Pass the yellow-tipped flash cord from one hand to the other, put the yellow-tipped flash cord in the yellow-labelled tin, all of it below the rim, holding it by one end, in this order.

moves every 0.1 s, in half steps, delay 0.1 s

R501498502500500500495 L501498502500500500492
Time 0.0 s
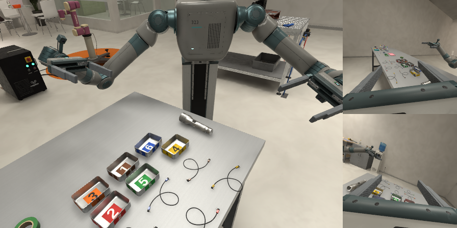C536 R431574407581507442445475420128e398622509 L592593385407507463462472588128e677617487

R510500494502500503500 L489504497500498496500
R525506480507498508490 L471516490503494489485
R545512462513498513500 L443530478506490478500
R564518443518496519491 L421544468509486469485
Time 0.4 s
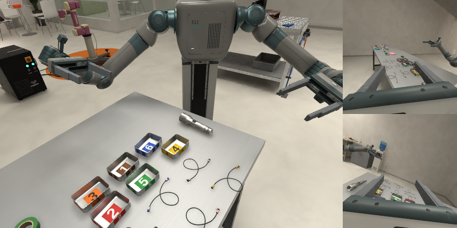C536 R434575404581512443447475419113e397620507 L588596383409512461459473587105e677616485

R576522432523496523500 L405550461511484463500
R582524426524496525490 L398556458512482461484
R582526423525496527500 L396556457511482459500
R583524425525494527490e526446394 L393556456510482457485e431474404
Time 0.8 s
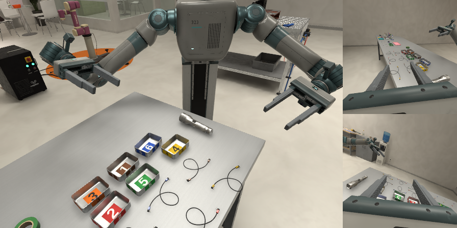C536 R447579392580529448452480415094e397611495 L572605376417534455446478581074e673609473

R583524425525494527500 L393554456511482456500
R583524425525496527491 L395556455511480456485
R583522425525496527500 L397554456511480456500
R583522425525496527490 L398554458510480457489
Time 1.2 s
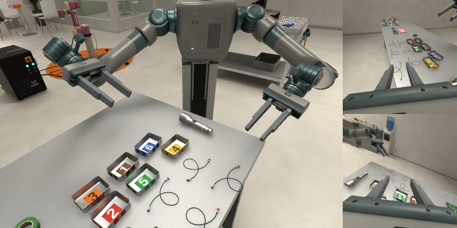C536 R460583380576548457458486410075e403602477 L554615369433555450435487574044e658606457

R586520426525496527500 L401556459510482462500
R586522426524496528490 L408562459509484464496
R584520427524496528500 L420570459507488473500
R584520427524496528495 L434576460505492481500
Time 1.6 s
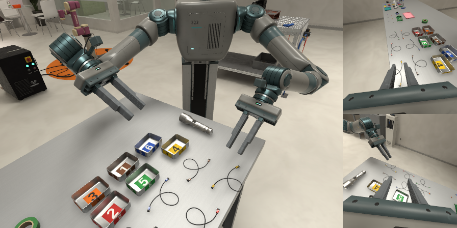C536 R473587367570564467462493408055e415592459 L539625361450569448427497568029e638604445

R578518435522496526500 L453576463
R566514447518496522500 L466568469
R548508463512498516500 L479550480499498498500
R525502480508500509500
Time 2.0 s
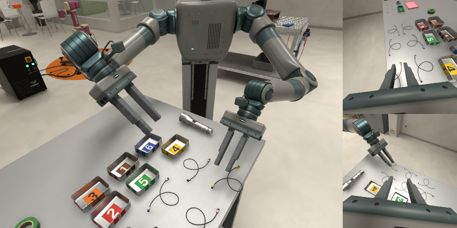C536 R484591357562575477465499406050e428582446 L532636355454572449425500567029e628606442

L495510499
R503498501
L501500502
hold
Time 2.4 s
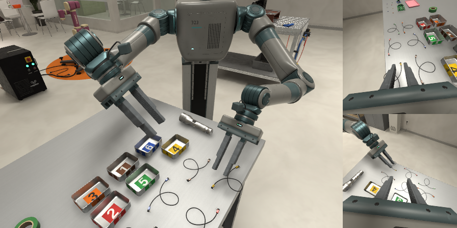C536 R485591356560577478465500406050e430580445 L531638355454572448425500566029e627607442

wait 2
R505496504 L502496503
L503496505
hold
L504496502
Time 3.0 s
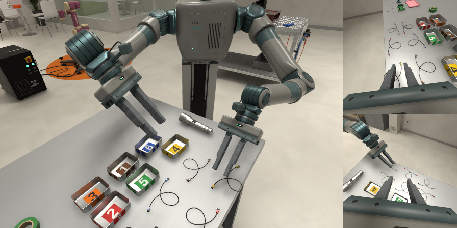C536 R485591356560577478465500406050e430580445 L531638355454572448425500566029e627607443

hold
hold
hold
L495508499
L487520494500500500497
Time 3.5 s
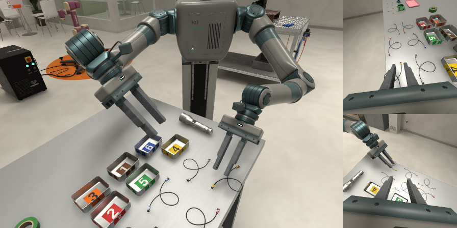C536 R485591356560577478465500406050e430580445 L531638355454572448425500566029e627607443

L478534490
L478542487
L479542489
L485538490
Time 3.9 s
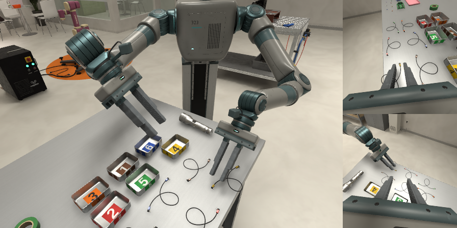C536 R485591356560577478465500406050e430580445 L528644353454572448425500566026e623609442

L491524493500500500500
L496510498
hold
hold
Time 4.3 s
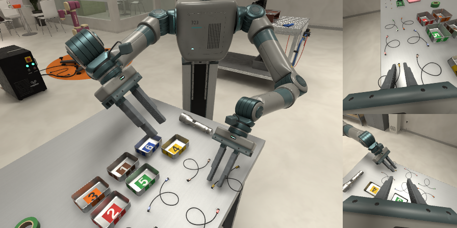C536 R485591356560577478465500406050e430580445 L526647352454572448425500566026e621610443

L501498502500500500474
hold
hold
hold
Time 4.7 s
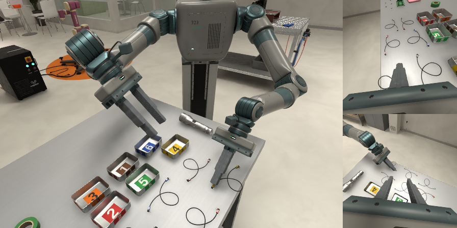C536 R485591356560577478465500406050e430580445 L526647352454572448425500566000e621610443

hold
hold
L502496503500500500516
hold
hold
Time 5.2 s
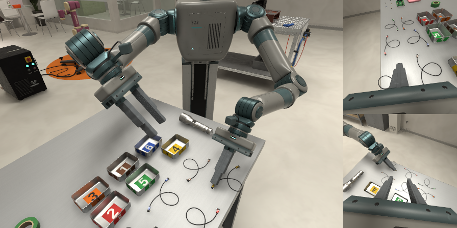C536 R485591356560577478465500406050e430580445 L526647352454573448425500566012e621610443

L503498501
L503500501
L501504502
hold
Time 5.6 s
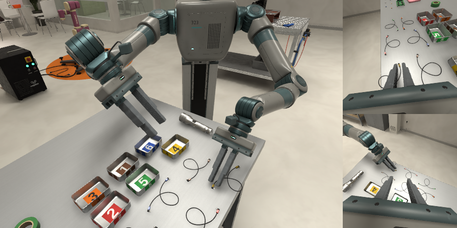C536 R485591356560577478465500406050e430580445 L527647352454573449425500566016e621610443

hold
hold
L501502502500500500484
hold
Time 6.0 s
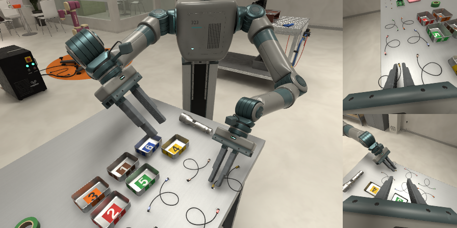C536 R486591356560577478465500406050e430580445 L527647352454572448425500566001e621610443

hold
hold
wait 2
L501486502
L501468502
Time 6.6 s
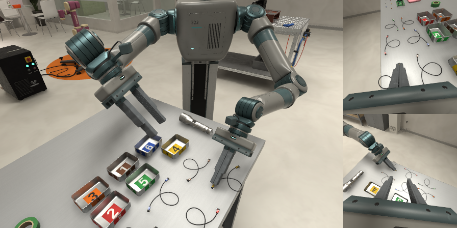C536 R485591356560577478465500406050e430580445 L527647352454572448425500566000e621610443

L501442502
L501422502498500501500
L499400498
L496382498498502504500
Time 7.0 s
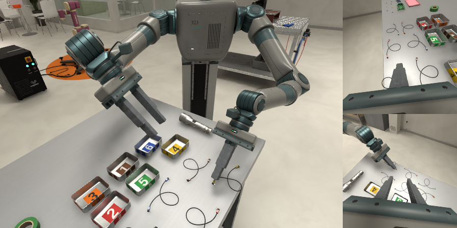C536 R485591356560577478465500406050e430580445 L526637351454572448425500566000e621606440

L494366494496502505500
L494362494496502505500
L496360493496502505500
R505498504499500498497 L497360495496502505500
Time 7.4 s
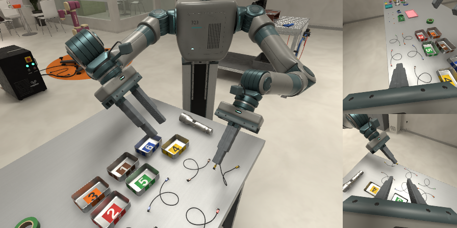C536 R485591356560577478465500406050e430580445 L525616350452570447426500567000e621595436

R519510505497500495500 L497360495496502505500
R537526504495500491496 L496362498496502505500
R562544503493500483500e522566506 L497366499
R583560502491500477495 L499368498497502502500
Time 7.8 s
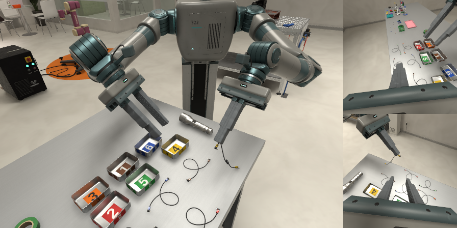C536 R490594356563574476465500406043e431585446 L525594349450567446426500568000e620584432

R595568504489500474500 L500370500497502502500
R600572504488500472495 L501370502495502503500
R601570505490500471500 L502370503
R598570505490500471497 L501374502
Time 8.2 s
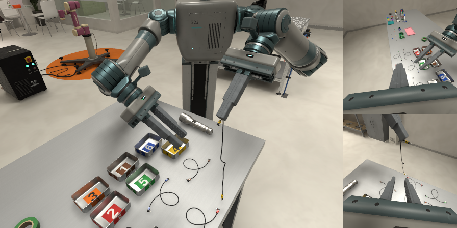C536 R506606356573562472465500406033e436601449 L525573349448566445427500568000e619571430

R586560505489500474500 L501390502498502504500
R569550503492500479500 L501410502
R544530504495500487500 L502442503
R525514504 L502468503498500501500
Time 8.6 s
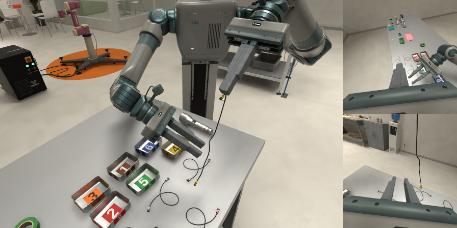C536 R517615357581551470465500406030e441612453 L524558348447565445428500569000e616561429

hold
hold
hold
hold
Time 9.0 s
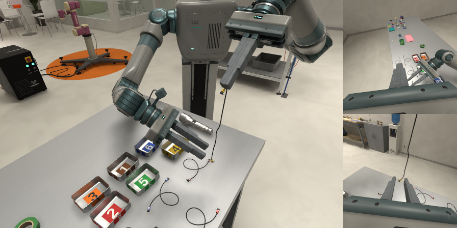C536 R519616357581550470465500406030e441613453 L524556349447564445428500569000e616561429

hold
hold
hold
hold
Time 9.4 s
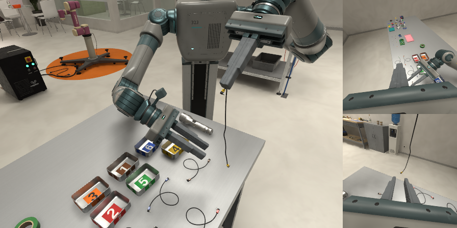C536 R519616357581550470465500406030e441613453 L524556349447564445428500569000e616561429

hold
hold
hold
hold
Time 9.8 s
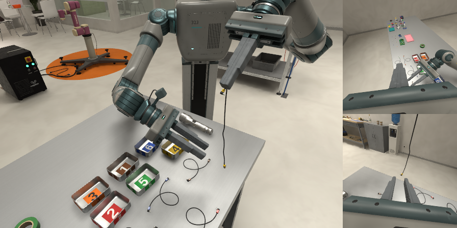C536 R519616357581550470465500406030e441613453 L524556349447564445428500569000e616561429

hold
hold
hold
hold
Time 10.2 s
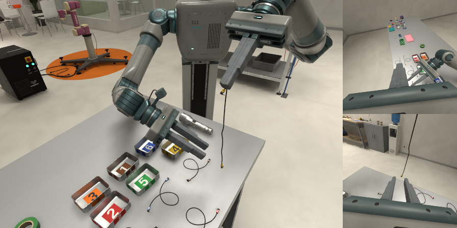C536 R519616357581550470465500406030e441613453 L524556349447564445428500569000e616561429

hold
hold
hold
hold
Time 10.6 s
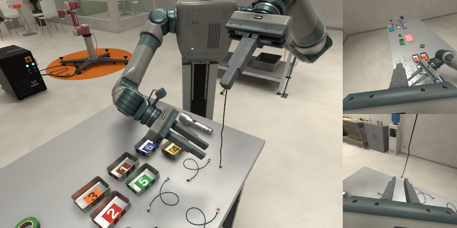C536 R519615357581550470465500406030e441613453 L524556349447564445428500569000e616561429

hold
hold
hold
hold
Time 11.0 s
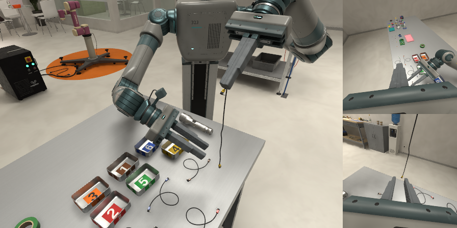C536 R519616357581550470465500406030e441613453 L524556349447564445428500569000e616561429

hold
hold
hold
hold
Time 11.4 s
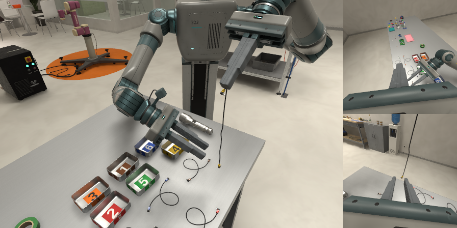C536 R519616357581550470465500406030e441613453 L524556349447564445428500569000e616561429

R507502496
R514506489
R525510480
R534512475500500500497
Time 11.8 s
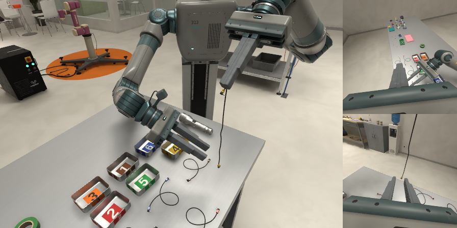C536 R520616355581550470465500406030e443613452 L524556349447564444428500569000e616561429

R539512475
R539508475
R537504480
R534500487
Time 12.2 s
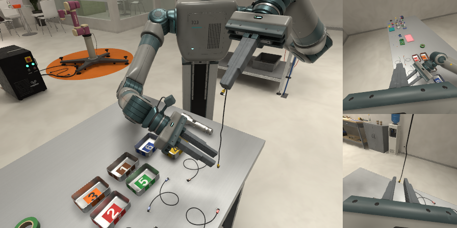C536 R526618350581550470465500406027e449611449 L525556348447564445428500569000e616561429

R524500493
hold
hold
hold
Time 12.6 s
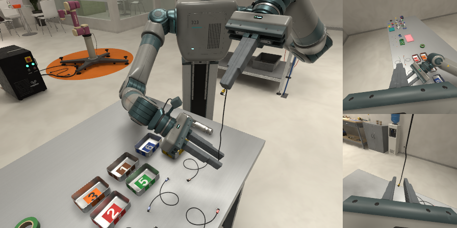C536 R529619349581550470465500406027e451610448 L525556349447564445428500569000e616561429

R501496502500500500473
hold
hold
hold
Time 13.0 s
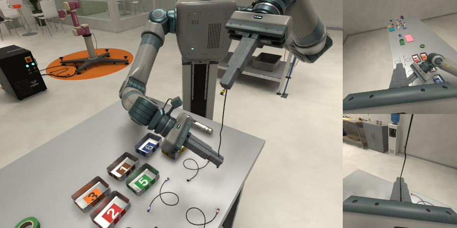C536 R529619349581550470465500406001e451610448 L525556349447564445428500569000e616561429

hold
hold
hold
hold
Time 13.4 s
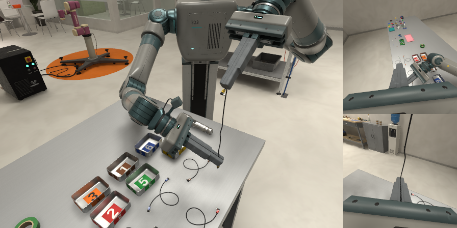C536 R529618349581550470465500406001e451610448 L525556349447564445428500569000e616561429

R499498503
hold
R498498504
hold
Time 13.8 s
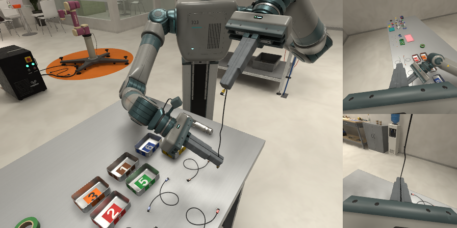C536 R529619349581550470465500406001e451610448 L525556349447564445428500569000e616561429

hold
hold
R497486506501506502500e503502501 L511504510500504500500
R491472512502510503500 L521510516500508500500
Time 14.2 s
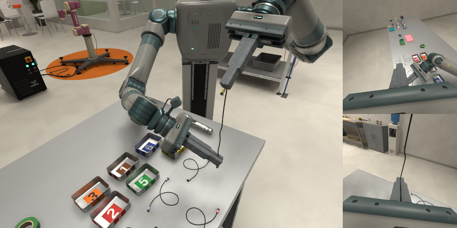C536 R529618349581550470465500406001e451611448 L525556349447564445428500569000e617561429

R483452522506518506500 L534522526500514500500
R474438531508524509500 L542530531501520497500
R469428542511528510500 L540538537501524497500
R462428546511528510500 L536540534501526497500
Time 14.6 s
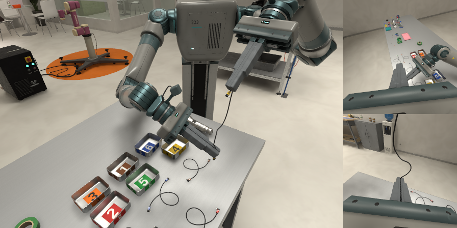C536 R525610353574555462454502411001e445610450 L530561353442565450435500576000e624565430

R456430552511528510500 L525544534502526499500
R453432554511530510500 L514548531502526499500
R449434558511530510500e459476506 L501552530502526499500
R448438561511530510500 L489556528502526499500
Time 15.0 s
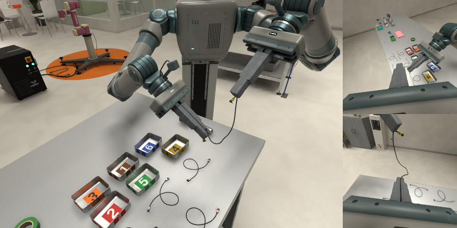C536 R518599362564561454439504421001e436606452 L533569358436566459446500584000e629572432

R446442562511528510500 L474558527501526497500
R444444563512530512500 L462562527501526497500
R444448563512530512500 L448564531501526497500
R446450562512530512500 L439568534502526499500
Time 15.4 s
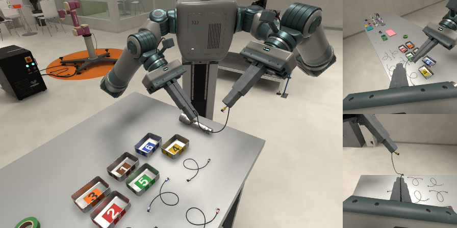C536 R509590371552568448426504432001e430601452 L528579362432567469459500591000e627578432

R448456561512528512500 L432570538502524499500
R449458558512528512500 L425576542502524499500
R452462556511530510500e473448497 L419580548499526498500
R454466553511530510500e467436499 L417582552499526498500e444554503
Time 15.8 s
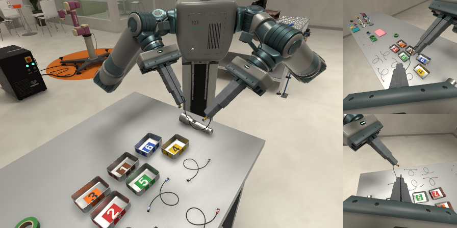C536 R500583381539574445416503446001e425594452 L516591368429567480472500596000e621584432

R459470548512530512500e464428498 L416588554499526498500
R464476545513528511500e467426499 L421590556502524499500
R472482535511524510500e476434498 L436580549502520499500
R480490526509520507500e481448500 L453566539500516500526
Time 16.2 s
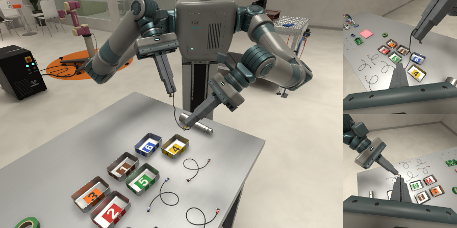C536 R494579387525579444408501460001e420582452 L503606376428568490486500599000e612593434

R490494518e495470499 L471540526500510500500
R496496509504506502500e499488498 L488520514
Re503498498
L505502504500502500504
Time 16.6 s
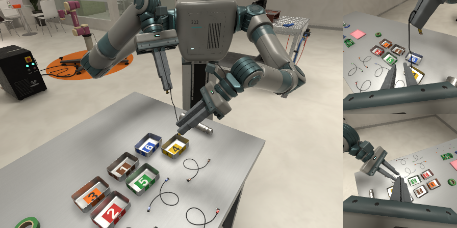C536 R492579389521581445406500465001e419578452 L499611379427568493490500600026e610596434

L519498505499500498500
L538498505500500496508
L561496508499500491500
L581494510500500488508
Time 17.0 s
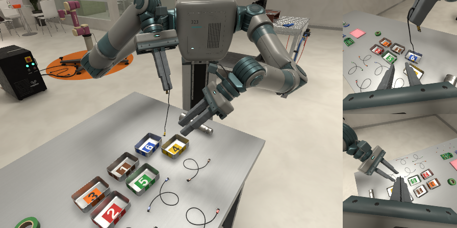C536 R492579389521581445406500465001e419578452 L504611379429570493490500600038e613595435

L592494510502500487500
R502498503 L595494511502500487504
L585496510502500487500
L571496509501500490500
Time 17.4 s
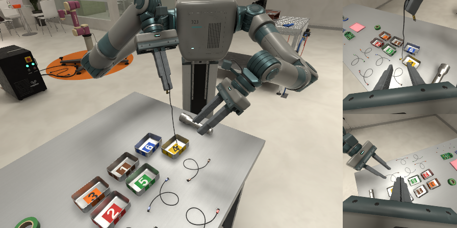C536 R492579389521581445406500465001e419578452 L518611381434575493490501599050e624593436

L545498508
L524498505
hold
hold
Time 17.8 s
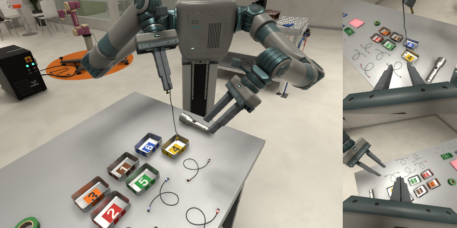C536 R492579389521581445406500465001e419578452 L524611381436576493490500600050e627592436

hold
hold
hold
R504498502
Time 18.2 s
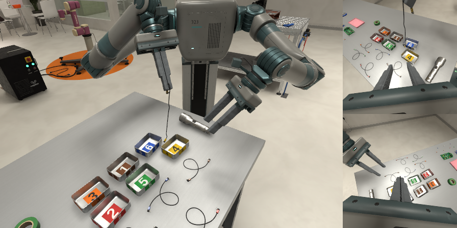C536 R492579389521581445406500465001e419578452 L524611381436576493490500600050e627592436

hold
hold
hold
hold
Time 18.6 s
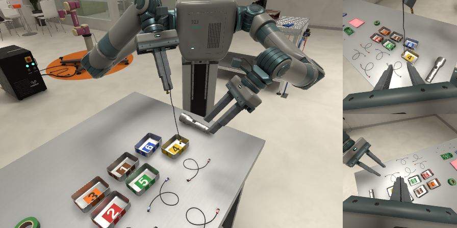C536 R493579389521581445406500465001e419578452 L524611381436576493490500600050e627592436

hold
hold
hold
hold
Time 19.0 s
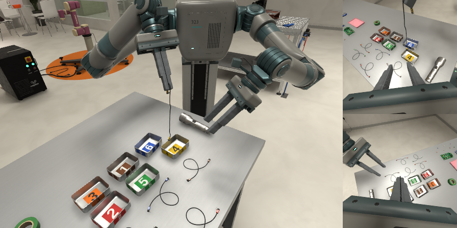C536 R493579389521581445406500465001e419578452 L524611381436576493490500600050e627592436

hold
hold
hold
hold
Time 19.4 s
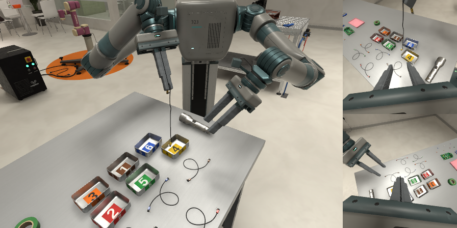C536 R493579389521581445406500465001e419578452 L524611381436576493490500600050e627592436

hold
hold
hold
hold
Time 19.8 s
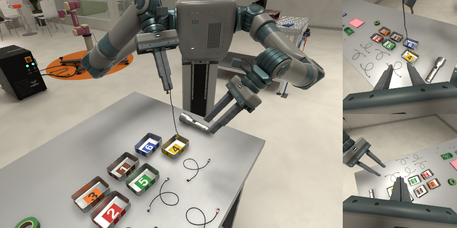C536 R493579389521581445406500465001e419578452 L524611381436576493490500600050e627592436

hold
hold
hold
hold
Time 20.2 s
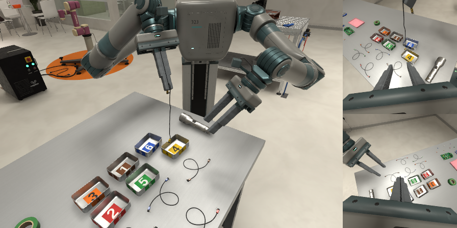C536 R493579389521581445406500465001e419578452 L524611381436576493490500600050e627592436

hold
hold
hold
hold
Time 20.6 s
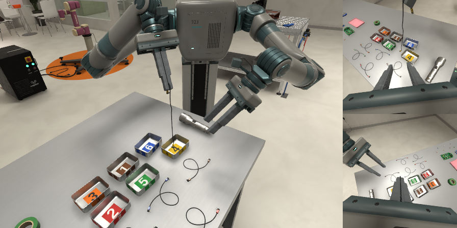C536 R493579389521581445406500465001e419578452 L524611381436576493490500600050e627592436

hold
hold
hold
hold
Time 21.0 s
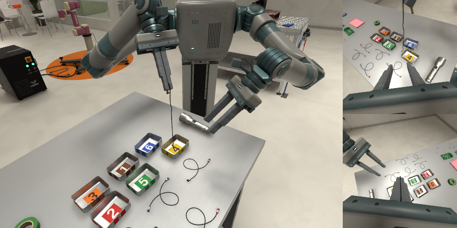C536 R493579389521581445406500465001e419578452 L524611381436576493490500600050e627592436

hold
hold
hold
hold
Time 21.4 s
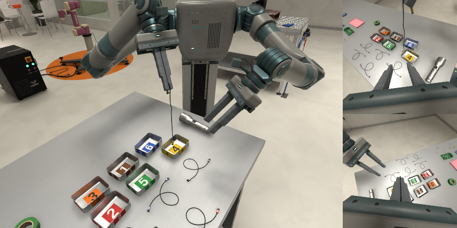C536 R493579389521581445406500465001e419578452 L524611381436576493490500600050e627592436

hold
hold
hold
hold
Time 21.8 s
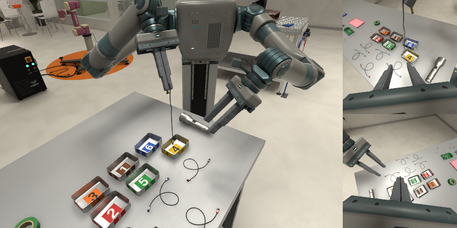C536 R493579389521581445406500465001e419578452 L524611381436576493490500600050e627592436

hold
hold
hold
hold
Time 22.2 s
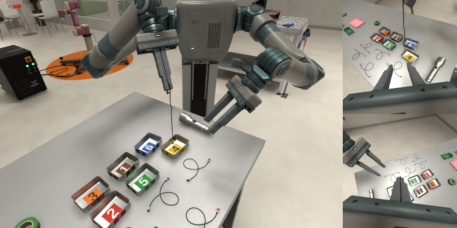C536 R493579389521581445406500465001e419578452 L524611381436576493490500600050e627592436

R500520504e487502510
R499546505e471502522
R498572504
R501582502500500500500
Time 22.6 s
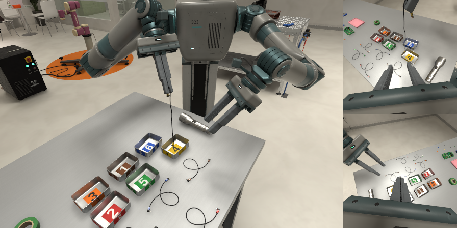C536 R492585389520581445406500465001e415579455 L524611381436576493490500600050e627592436

R523566496
R549540492
R573520501
R586510519
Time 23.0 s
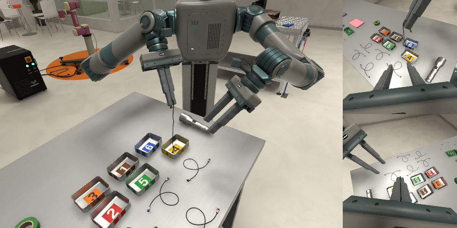C536 R498594388521581445406500465001e418584454 L524611381436576493490500600050e627592436

R573508545501500502500e543500470
R549508566e515484486
R513512588e478484511
R482516603e457494530
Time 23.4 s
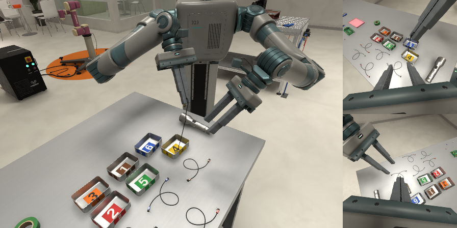C536 R507596397520581445406499466001e422582451 L524611381436576493490500600050e627592436

R454524606e439508550
R439528597e428514563
R443532564
R456536528
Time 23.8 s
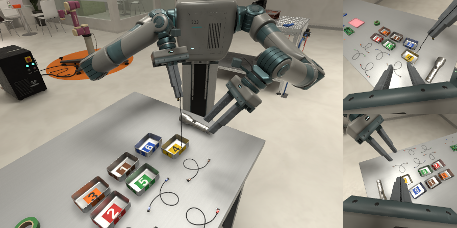C536 R499600412520581445406500465001e411584459 L524611381436576493490500600050e627592436

R480536482 L501498502
R499536447503500501500
R506536427
R501534423
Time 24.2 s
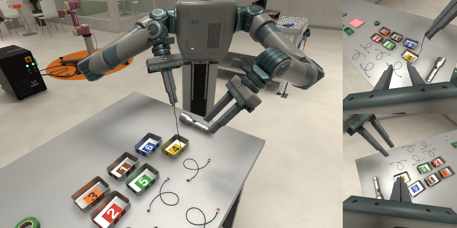C536 R497606406520582446406500465001e410588462 L524611381436576493490500600050e627592436

R484530433
R466524446
R447520462
R439518471
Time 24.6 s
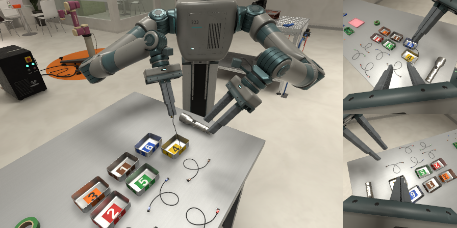C536 R492611396520582446406500465001e408590464 L524611381436576493490500600050e627592436

R443516471
R458516464
R489518451
R519518438
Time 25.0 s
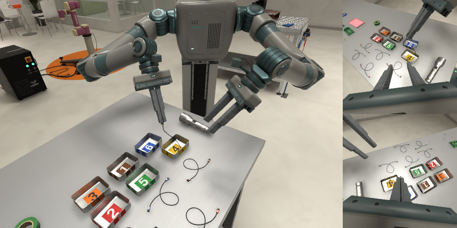C536 R485614390520582446406500465001e405590468 L524611381436576493490500600050e627592436

R549518438
R566520451501500502500
R572522485
R567524523
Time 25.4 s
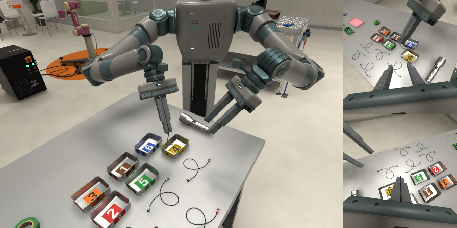C536 R494618382520582447406500465001e414593460 L524611381436576493490500600050e627592436

R552526560e516520495
R537528585
R520532600
R510532603
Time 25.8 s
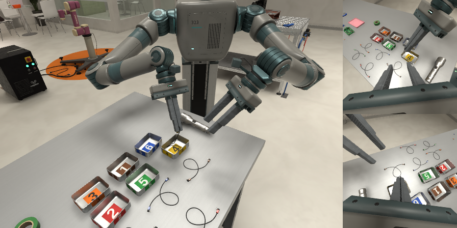C536 R500623393519582446406499465001e415597461 L524611381436576493490500600050e627592436

R508534593
R513534576
R515536549
R510536524
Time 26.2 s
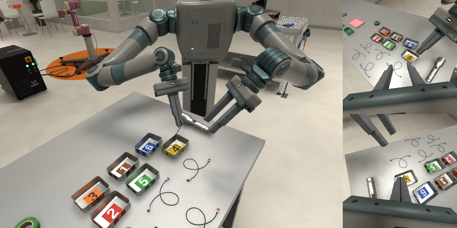C536 R502628406520582446406500465001e413601466 L524611381436576493490500600050e627592436

R487538494
R467538468503500501500
R460540445
R466540432
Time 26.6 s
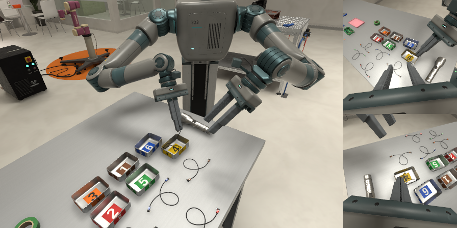C536 R499634403519583447406500465001e412603468 L524611381436576493490500600050e627592436

R485540444503500501500
R499540463
R507536477
R509530481
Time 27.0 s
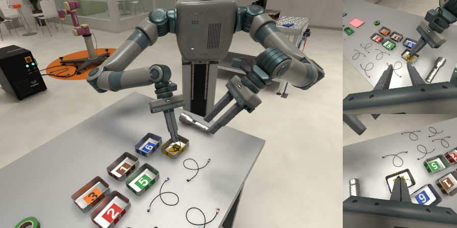C536 R497642394519584449406500465001e412605469 L524611381436576493490500600050e627592436

R506520487
hold
R503502498
hold
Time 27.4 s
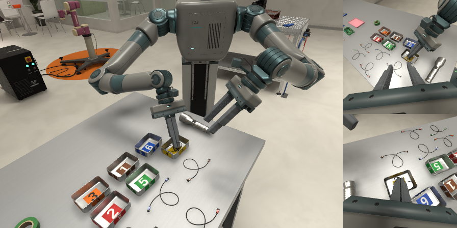C536 R498645392519584449406500465001e413607469 L524611381436576493490500600050e627592436

hold
hold
hold
hold
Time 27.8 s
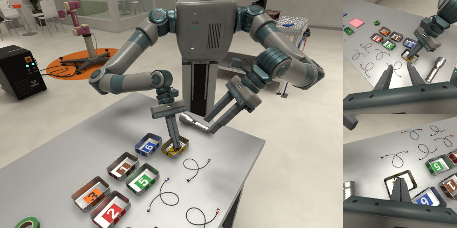C536 R498645392519584449406500465001e413607469 L524611381436576493490500600050e627592436

R500496500
hold
hold
hold
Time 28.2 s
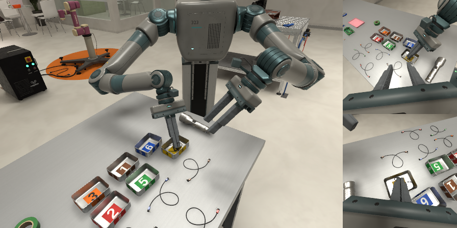C536 R498644392519584448406500465001e413607468 L524611381436576493490500600050e627592436

R501502502501502502500
R503504501501502502514
R503504501
hold
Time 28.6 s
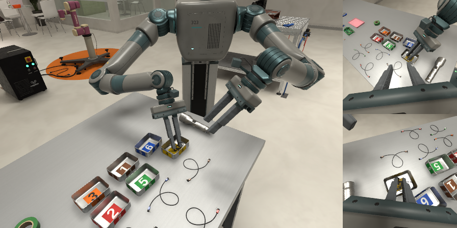C536 R498645392518584449406500466015e414607468 L524611381436576493490500600050e627592436

hold
hold
R500490507
R498482513
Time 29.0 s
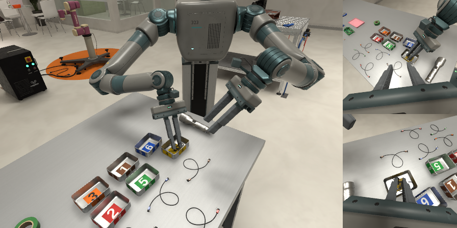C536 R498645392518584449406500466015e414607468 L524611381436576493490500600050e627592436

R495470519
R492462526500500500504e484476500
R491454531
R489446537500498500519
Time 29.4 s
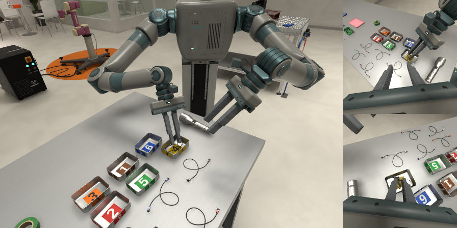C536 R497640395518584449406500466019e412604468 L524611381436576493490500600050e627592436

R487428545497500499500
R483408554496500498515
R480396561495500499500
R479392563495500499509
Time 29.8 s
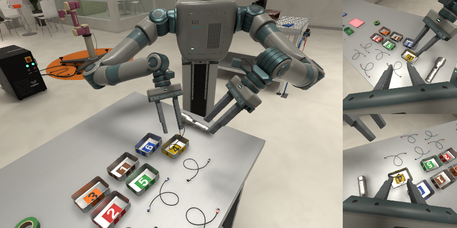C536 R494627403519583447406500466051e407598470 L524611381436576493490500600050e627592436

R480404556
R485422546497500499500
R491450531
hold
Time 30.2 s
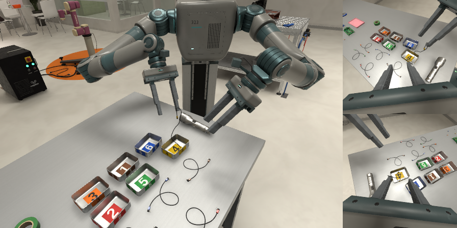C536 R491614411520581445406500466060e403591470 L524611381436576493490500600050e627592436

hold
hold
hold
hold
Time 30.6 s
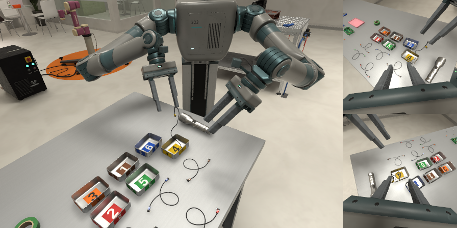C536 R491613411519581445406500466060e403591470 L524611381436576493490500600050e627592436

hold
hold
hold
hold
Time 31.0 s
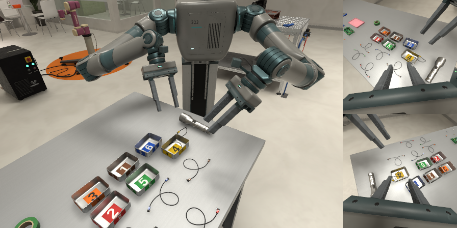C536 R491613411519581445406500466060e403591470 L524611381436576493490500600050e627592436

hold
hold
hold
hold
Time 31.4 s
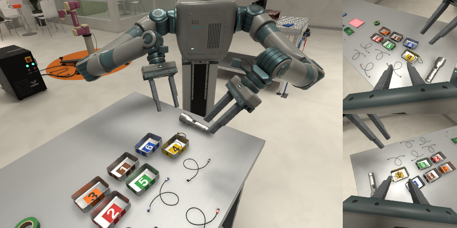C536 R491613411519581445406500466060e403591470 L524611381436576493490500600050e627592436

hold
hold
hold
hold
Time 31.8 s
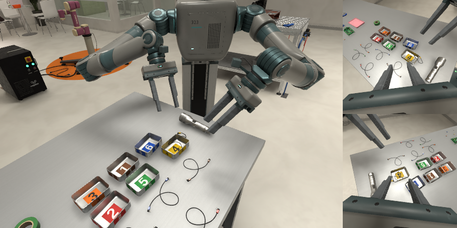C536 R491613411520581445406500466060e403591470 L524611381436576493490500600050e627592436

hold
hold
hold
hold
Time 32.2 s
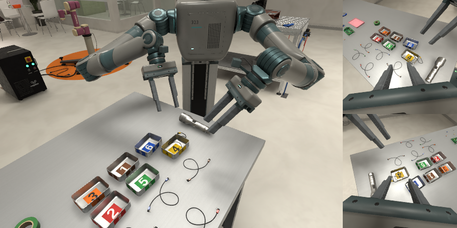C536 R491613411519581445406500466060e403591470 L524611381436576493490500600050e627592436

hold
hold
hold
hold
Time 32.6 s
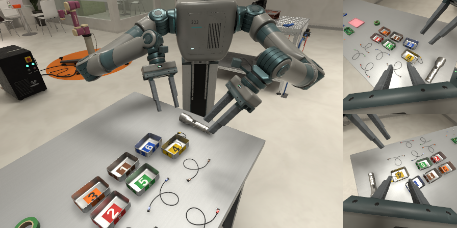C536 R491613411520581445406500466060e403591470 L524611381436576493490500600050e627592436

hold
hold
hold
hold
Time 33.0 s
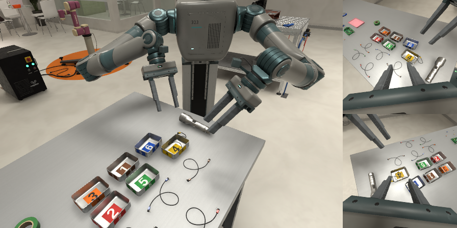C536 R491613411519581445406500466060e403591470 L524611381436576493490500600050e627592436

hold
hold
hold
hold
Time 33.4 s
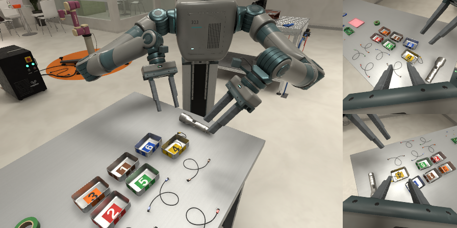C536 R491613411519581445406500466060e403591470 L524611381436576493490500600050e627592436

hold
R505502501500508500497
R510508501500518500500
R514516501500530500496
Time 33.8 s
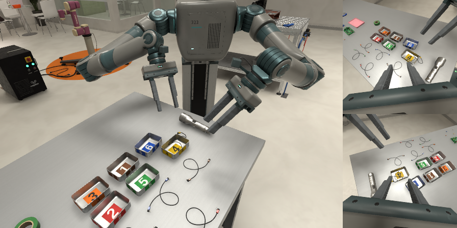C536 R491613411518581445405500469057e404591469 L524611381436576493490500600050e627592436

R519522500500540500491e550508452
R522526501500548500500e556492441
R523526503500550500495e557474436
R521526504500550500500e560466437
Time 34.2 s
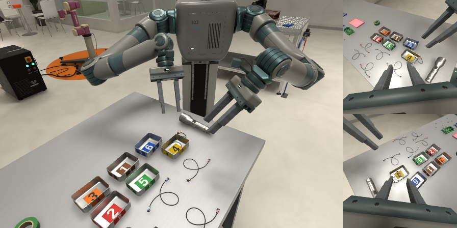C536 R494618411504582442400500493043e413591461 L524611381436576493490500600050e627592436

R521526504500550500495e563462437
R521528504500550500500e568462439
R522528506500552500495e570456438
R520528507500552500500e572454441
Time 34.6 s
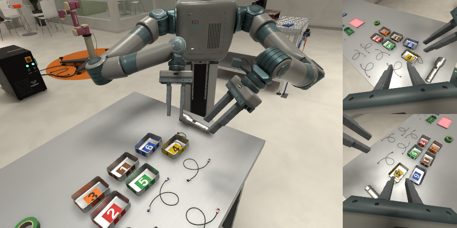C536 R497623411488582443402501521033e423585451 L524611381436576493490500600050e627592436

R520528507501550502495e572458446
R520528507501550502500e577462450
R520526507500550500495e577458454
R521526508500550500500e572454457
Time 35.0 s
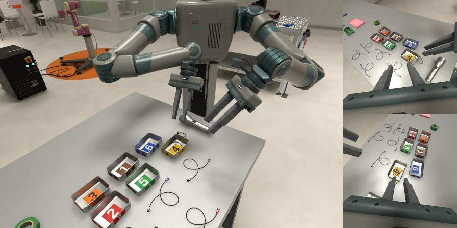C536 R501627412473582449412500548023e435578442 L524611381436576493490500600050e627592436

R521526508500550500497e573456462
R518524508500544500500e563464470
R516518507500536500500e554474477
R510510506502522499500
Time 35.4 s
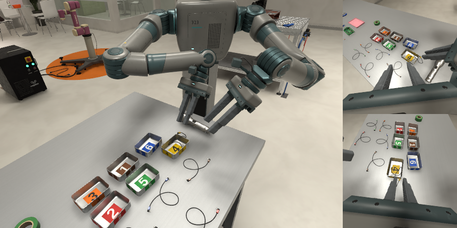C536 R504632413460581458427500568020e446572437 L524611381436576493490500600050e627592436

R505504504502512499500
hold
hold
hold
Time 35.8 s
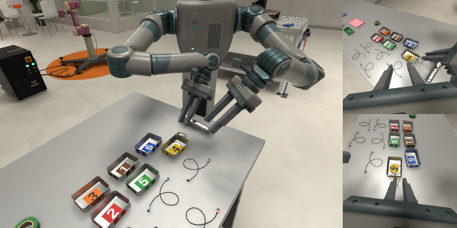C536 R504632413459582460431500572020e448571436 L524611381436576493490500600050e627592436

hold
hold
R499500503
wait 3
R496504500e496492500
R494510497e496488500
R489518493e491480501
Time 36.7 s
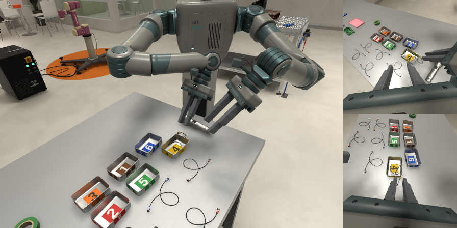C536 R504633413459582460431500572020e448571436 L524611381436576493490500600050e627592436

R487524489e493472500
R485528486e495462499
R483530487e493464500
R486526488e497470499
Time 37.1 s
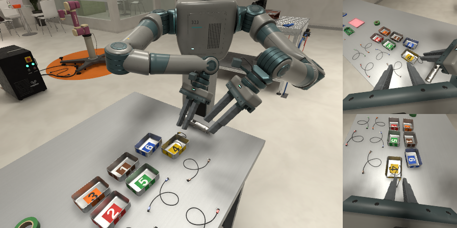C536 R502637411458582460431500572020e447566436 L524611381436576493490500600050e627592436

R489520493e497474499
R492512495
hold
hold
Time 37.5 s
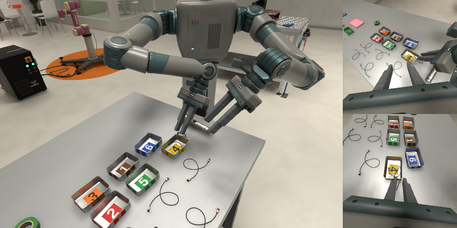C536 R500641409459582460431500572020e447562436 L524611381436576493490500600050e627592436

hold
hold
R501498502500500500480
hold
hold
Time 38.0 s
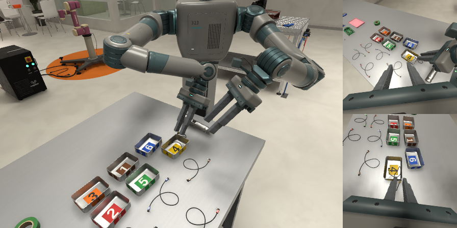C536 R500641409459582460431500572005e447562436 L524611381436576493490500600050e627592436

hold
hold
hold
R499486503
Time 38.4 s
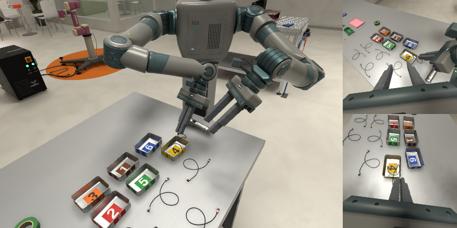C536 R500641409459582460431500572005e447562436 L524611381436576493490500600050e627592436

R499470503e502464499 Le498500501
R499450498498496501500e500434500
R499434494498490501500e493424504
R496424486500478500500e473426514
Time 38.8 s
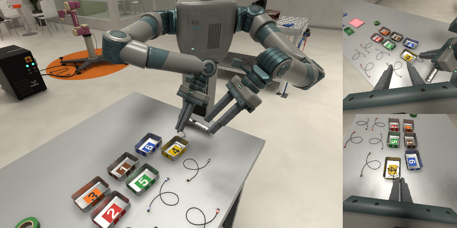C536 R500635409459582459429500571005e447554436 L524611381436576493490500600050e627592436

R493418476500468500500
R491418468500460500500
R491418466498456501500
R490418464498454501500
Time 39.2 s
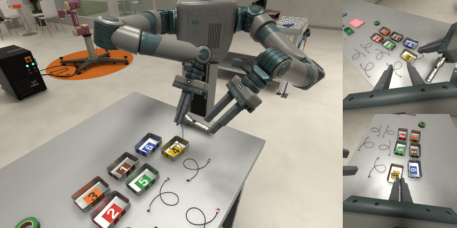C536 R499622404468582452417500555005e439544440 L524611381436576493490500600050e627592436

R493420465497452499500
R493420465497452499500
R493422465497452499500
R493420465498454501500
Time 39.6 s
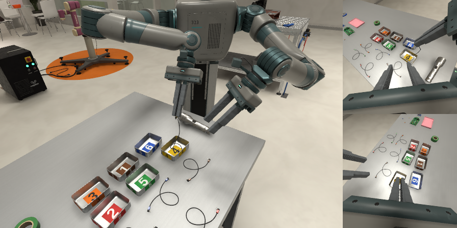C536 R498611399480581445406500534005e430538445 L524611381436576493490500600050e627592436

R495422464498454501500
R496420463498454501500
R496422463499452498500
R498422462499452498500
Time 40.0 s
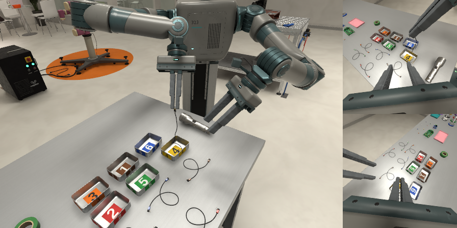C536 R497597392496581442400500506005e418532454 L524611381436576493490500600050e627592436

R497422460499452498500
R499420459497454499500
R500424461498454501500
R500432465498460501500
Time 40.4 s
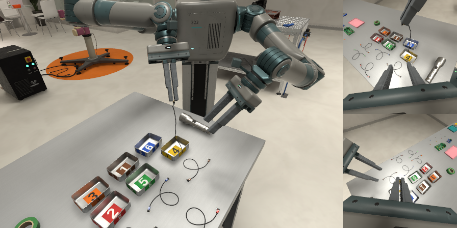C536 R496585385512581443402500480005e411530460 L524611381436576493490500600050e627592436

R503444473498468501500
R501464483499480498500e495494508
R502480492499488498500
hold
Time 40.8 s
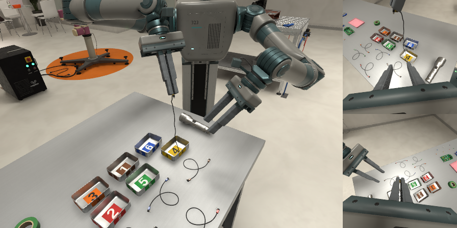C536 R496578381520581445406500466005e410529463 L524611381436576493490500600050e627592436

hold
hold
hold
hold
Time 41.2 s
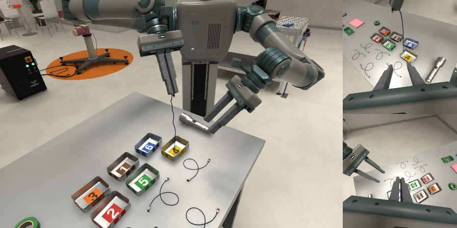C536 R496578381521581445406500465005e410529463 L524611381436576493490500600050e627592436

hold
hold
hold
hold
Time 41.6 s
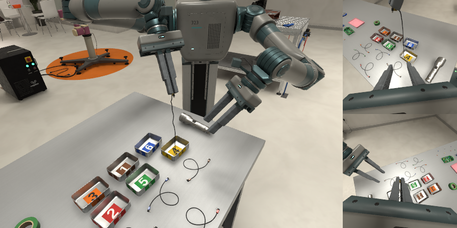C536 R496578381521581445406500465005e410529463 L524611381436576493490500600050e627592436

hold
hold
hold
hold
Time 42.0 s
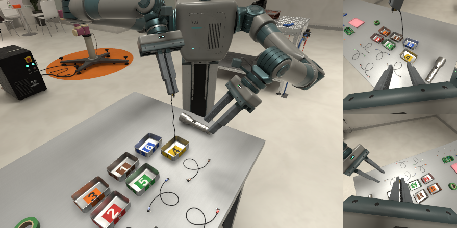C536 R496578381521581445406500465005e410529463 L524611381436576493490500600050e627592436

hold
hold
hold
hold
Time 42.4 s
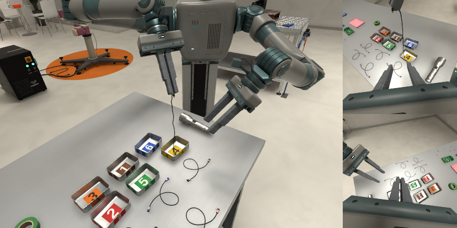C536 R496578381521581445406500465005e410529463 L524611381436576493490500600050e627592436

hold
R514500492501502502500
R530502484
R556506492
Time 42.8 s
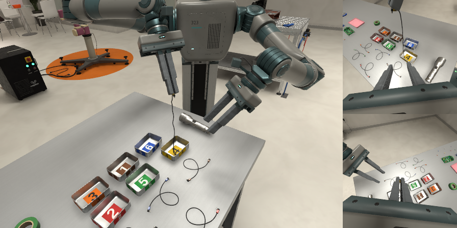C536 R498578380521581445406500465005e412529461 L524611381436576493490500600050e627592436

R575512513
R569514543
R550518568
R514520590e487496513
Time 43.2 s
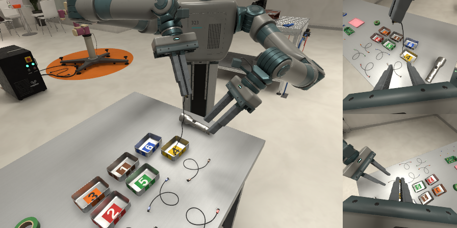C536 R508581384520581445406500466005e417528457 L524611381436576493490500600050e627592436

R482524603
R454530606503500501500
R439536597
R443540564
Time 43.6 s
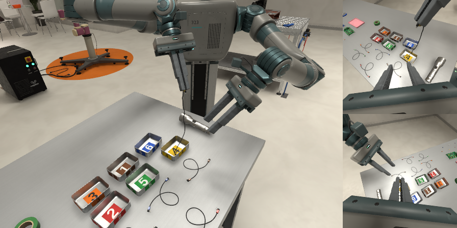C536 R503585400520581445406500466005e409529463 L524611381436576493490500600050e627592436

R456544528
R480546482
R499546447e515524477
R506544427
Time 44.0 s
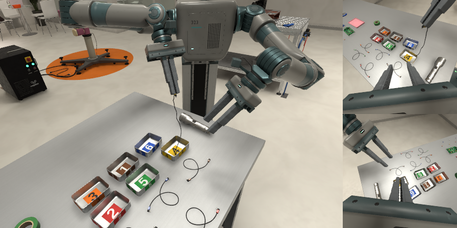C536 R498593400520582446406500466005e405534465 L524611381436576493490500600050e627592436

R501542423
R484538433
R464534447
R447530462500500500500
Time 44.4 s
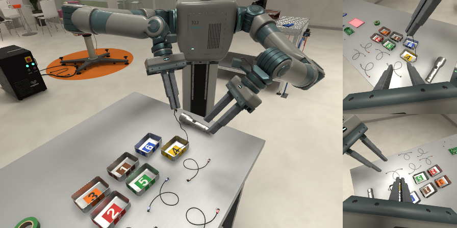C536 R496599388520582446406500466005e407538462 L524611381436576493490500600050e627592436

R439526471
R444526473
R458524464
R488526449e515510482
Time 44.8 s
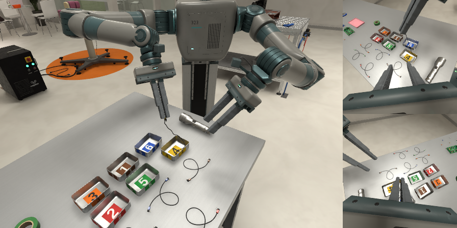C536 R487604383520582447406500466005e403543465 L524611381436576493490500600050e627592436

R519526438e540508458
R549526438
R568528453
R572532485
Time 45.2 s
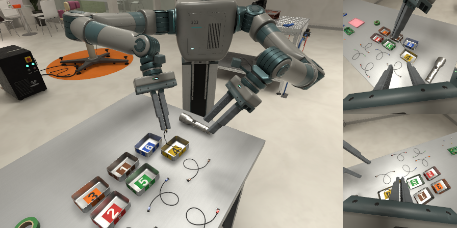C536 R492609373519583447406500466005e410544458 L524611381436576493490500600050e627592436

R568532520498500501500
R551536558
R537538585e501516497
R520538600
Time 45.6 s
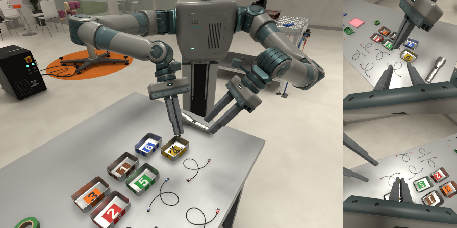C536 R501615379519582446406499466005e414547454 L524611381436576493490500600050e627592436

R510540603
R509542594
R514544578503500501500
R516544551e505524492
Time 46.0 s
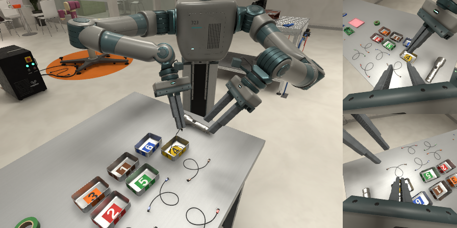C536 R503622394519582446406499466005e411551456 L524611381436576493490500600050e627592436

R510544524
R487546494
R464550470
R451556452502500499500
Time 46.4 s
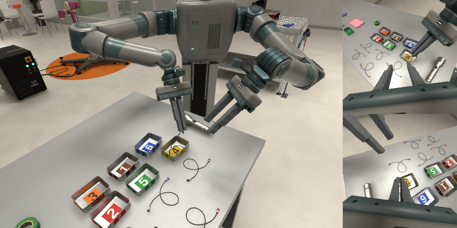C536 R502630395519583447406499466005e410555456 L524611381436576493490500600050e627592436

R452558447
R469558463e497526502
R489554486501500502500e508526493 Le497498499
R505550504e513526487
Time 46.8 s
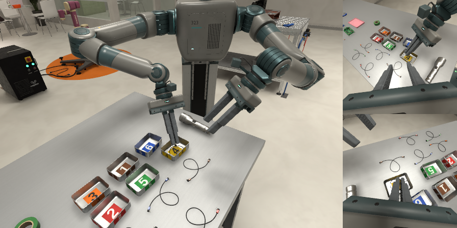C536 R496638388519583448406500466005e409559458 L524611381436576493490500600050e627592436

R513546513
R511532510501500502500
hold
hold
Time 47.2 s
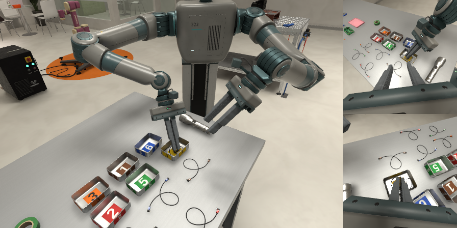C536 R497645389518584449406499466005e410563456 L524611381436576493490500600050e627593436

R502500503
hold
hold
hold
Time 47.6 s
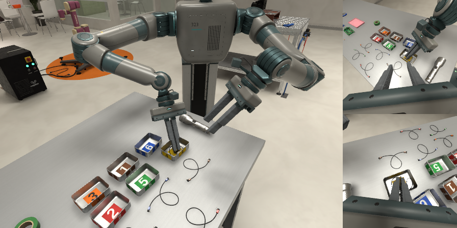C536 R497646390518584449406499466005e411563456 L524611381436576493490500600050e627593436

R501498502500500500514
hold
hold
hold
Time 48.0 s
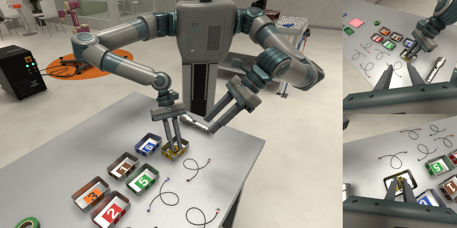C536 R497646390518584449406499466019e411563456 L524611381436576493490500600050e627593436

R502496503
R500488504
R500480507
R497468511
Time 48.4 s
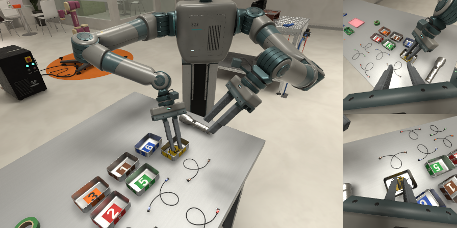C536 R497645390518584449406499466019e410563456 L524611381436576493490500600050e627593436

R496460516500500500503
R495454519
R493450523500500500514
R489432537497500499500e473460525
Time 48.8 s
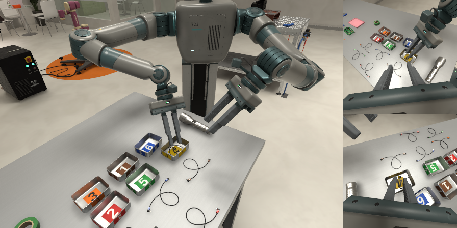C536 R496638393518584449406500466036e408559458 L524611381436576493490500600050e627593436

R482410552496500498516e461452540
R479396566494498497500e458448551
R476392570494498497508e456450556
R478406564
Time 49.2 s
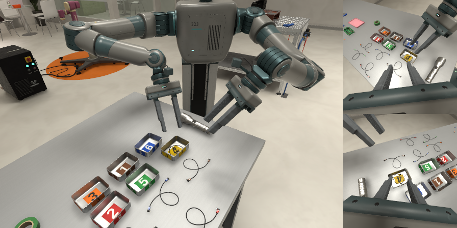C536 R493623401520582446406500465060e401551466 L524611381436576493490500600050e627593436

R482422552
R490450534499500498500
hold
hold
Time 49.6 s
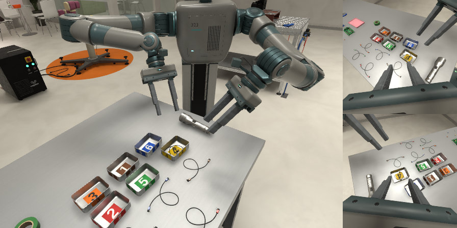C536 R490613408521581445406500465060e397547472 L524611381436576493490500600050e627593436

hold
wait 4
R504498502
hold
hold
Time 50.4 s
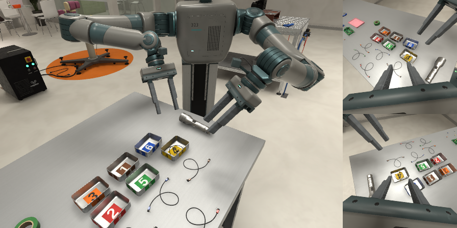C536 R490613408521581445406501465060e397547472 L524611381436576493490500600050e627593436

hold
hold
hold
hold
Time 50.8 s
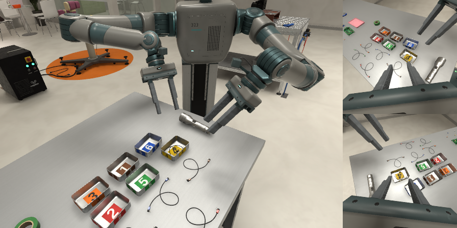C536 R491613408521581445406501465060e397547472 L524611381436576493490500600050e627593436

hold
hold
hold
hold
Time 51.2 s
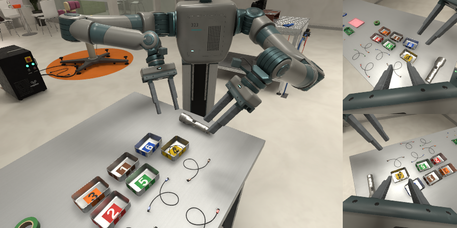C536 R491613408521581445406501465060e397547472 L524611381436576493490500600050e627593436

done
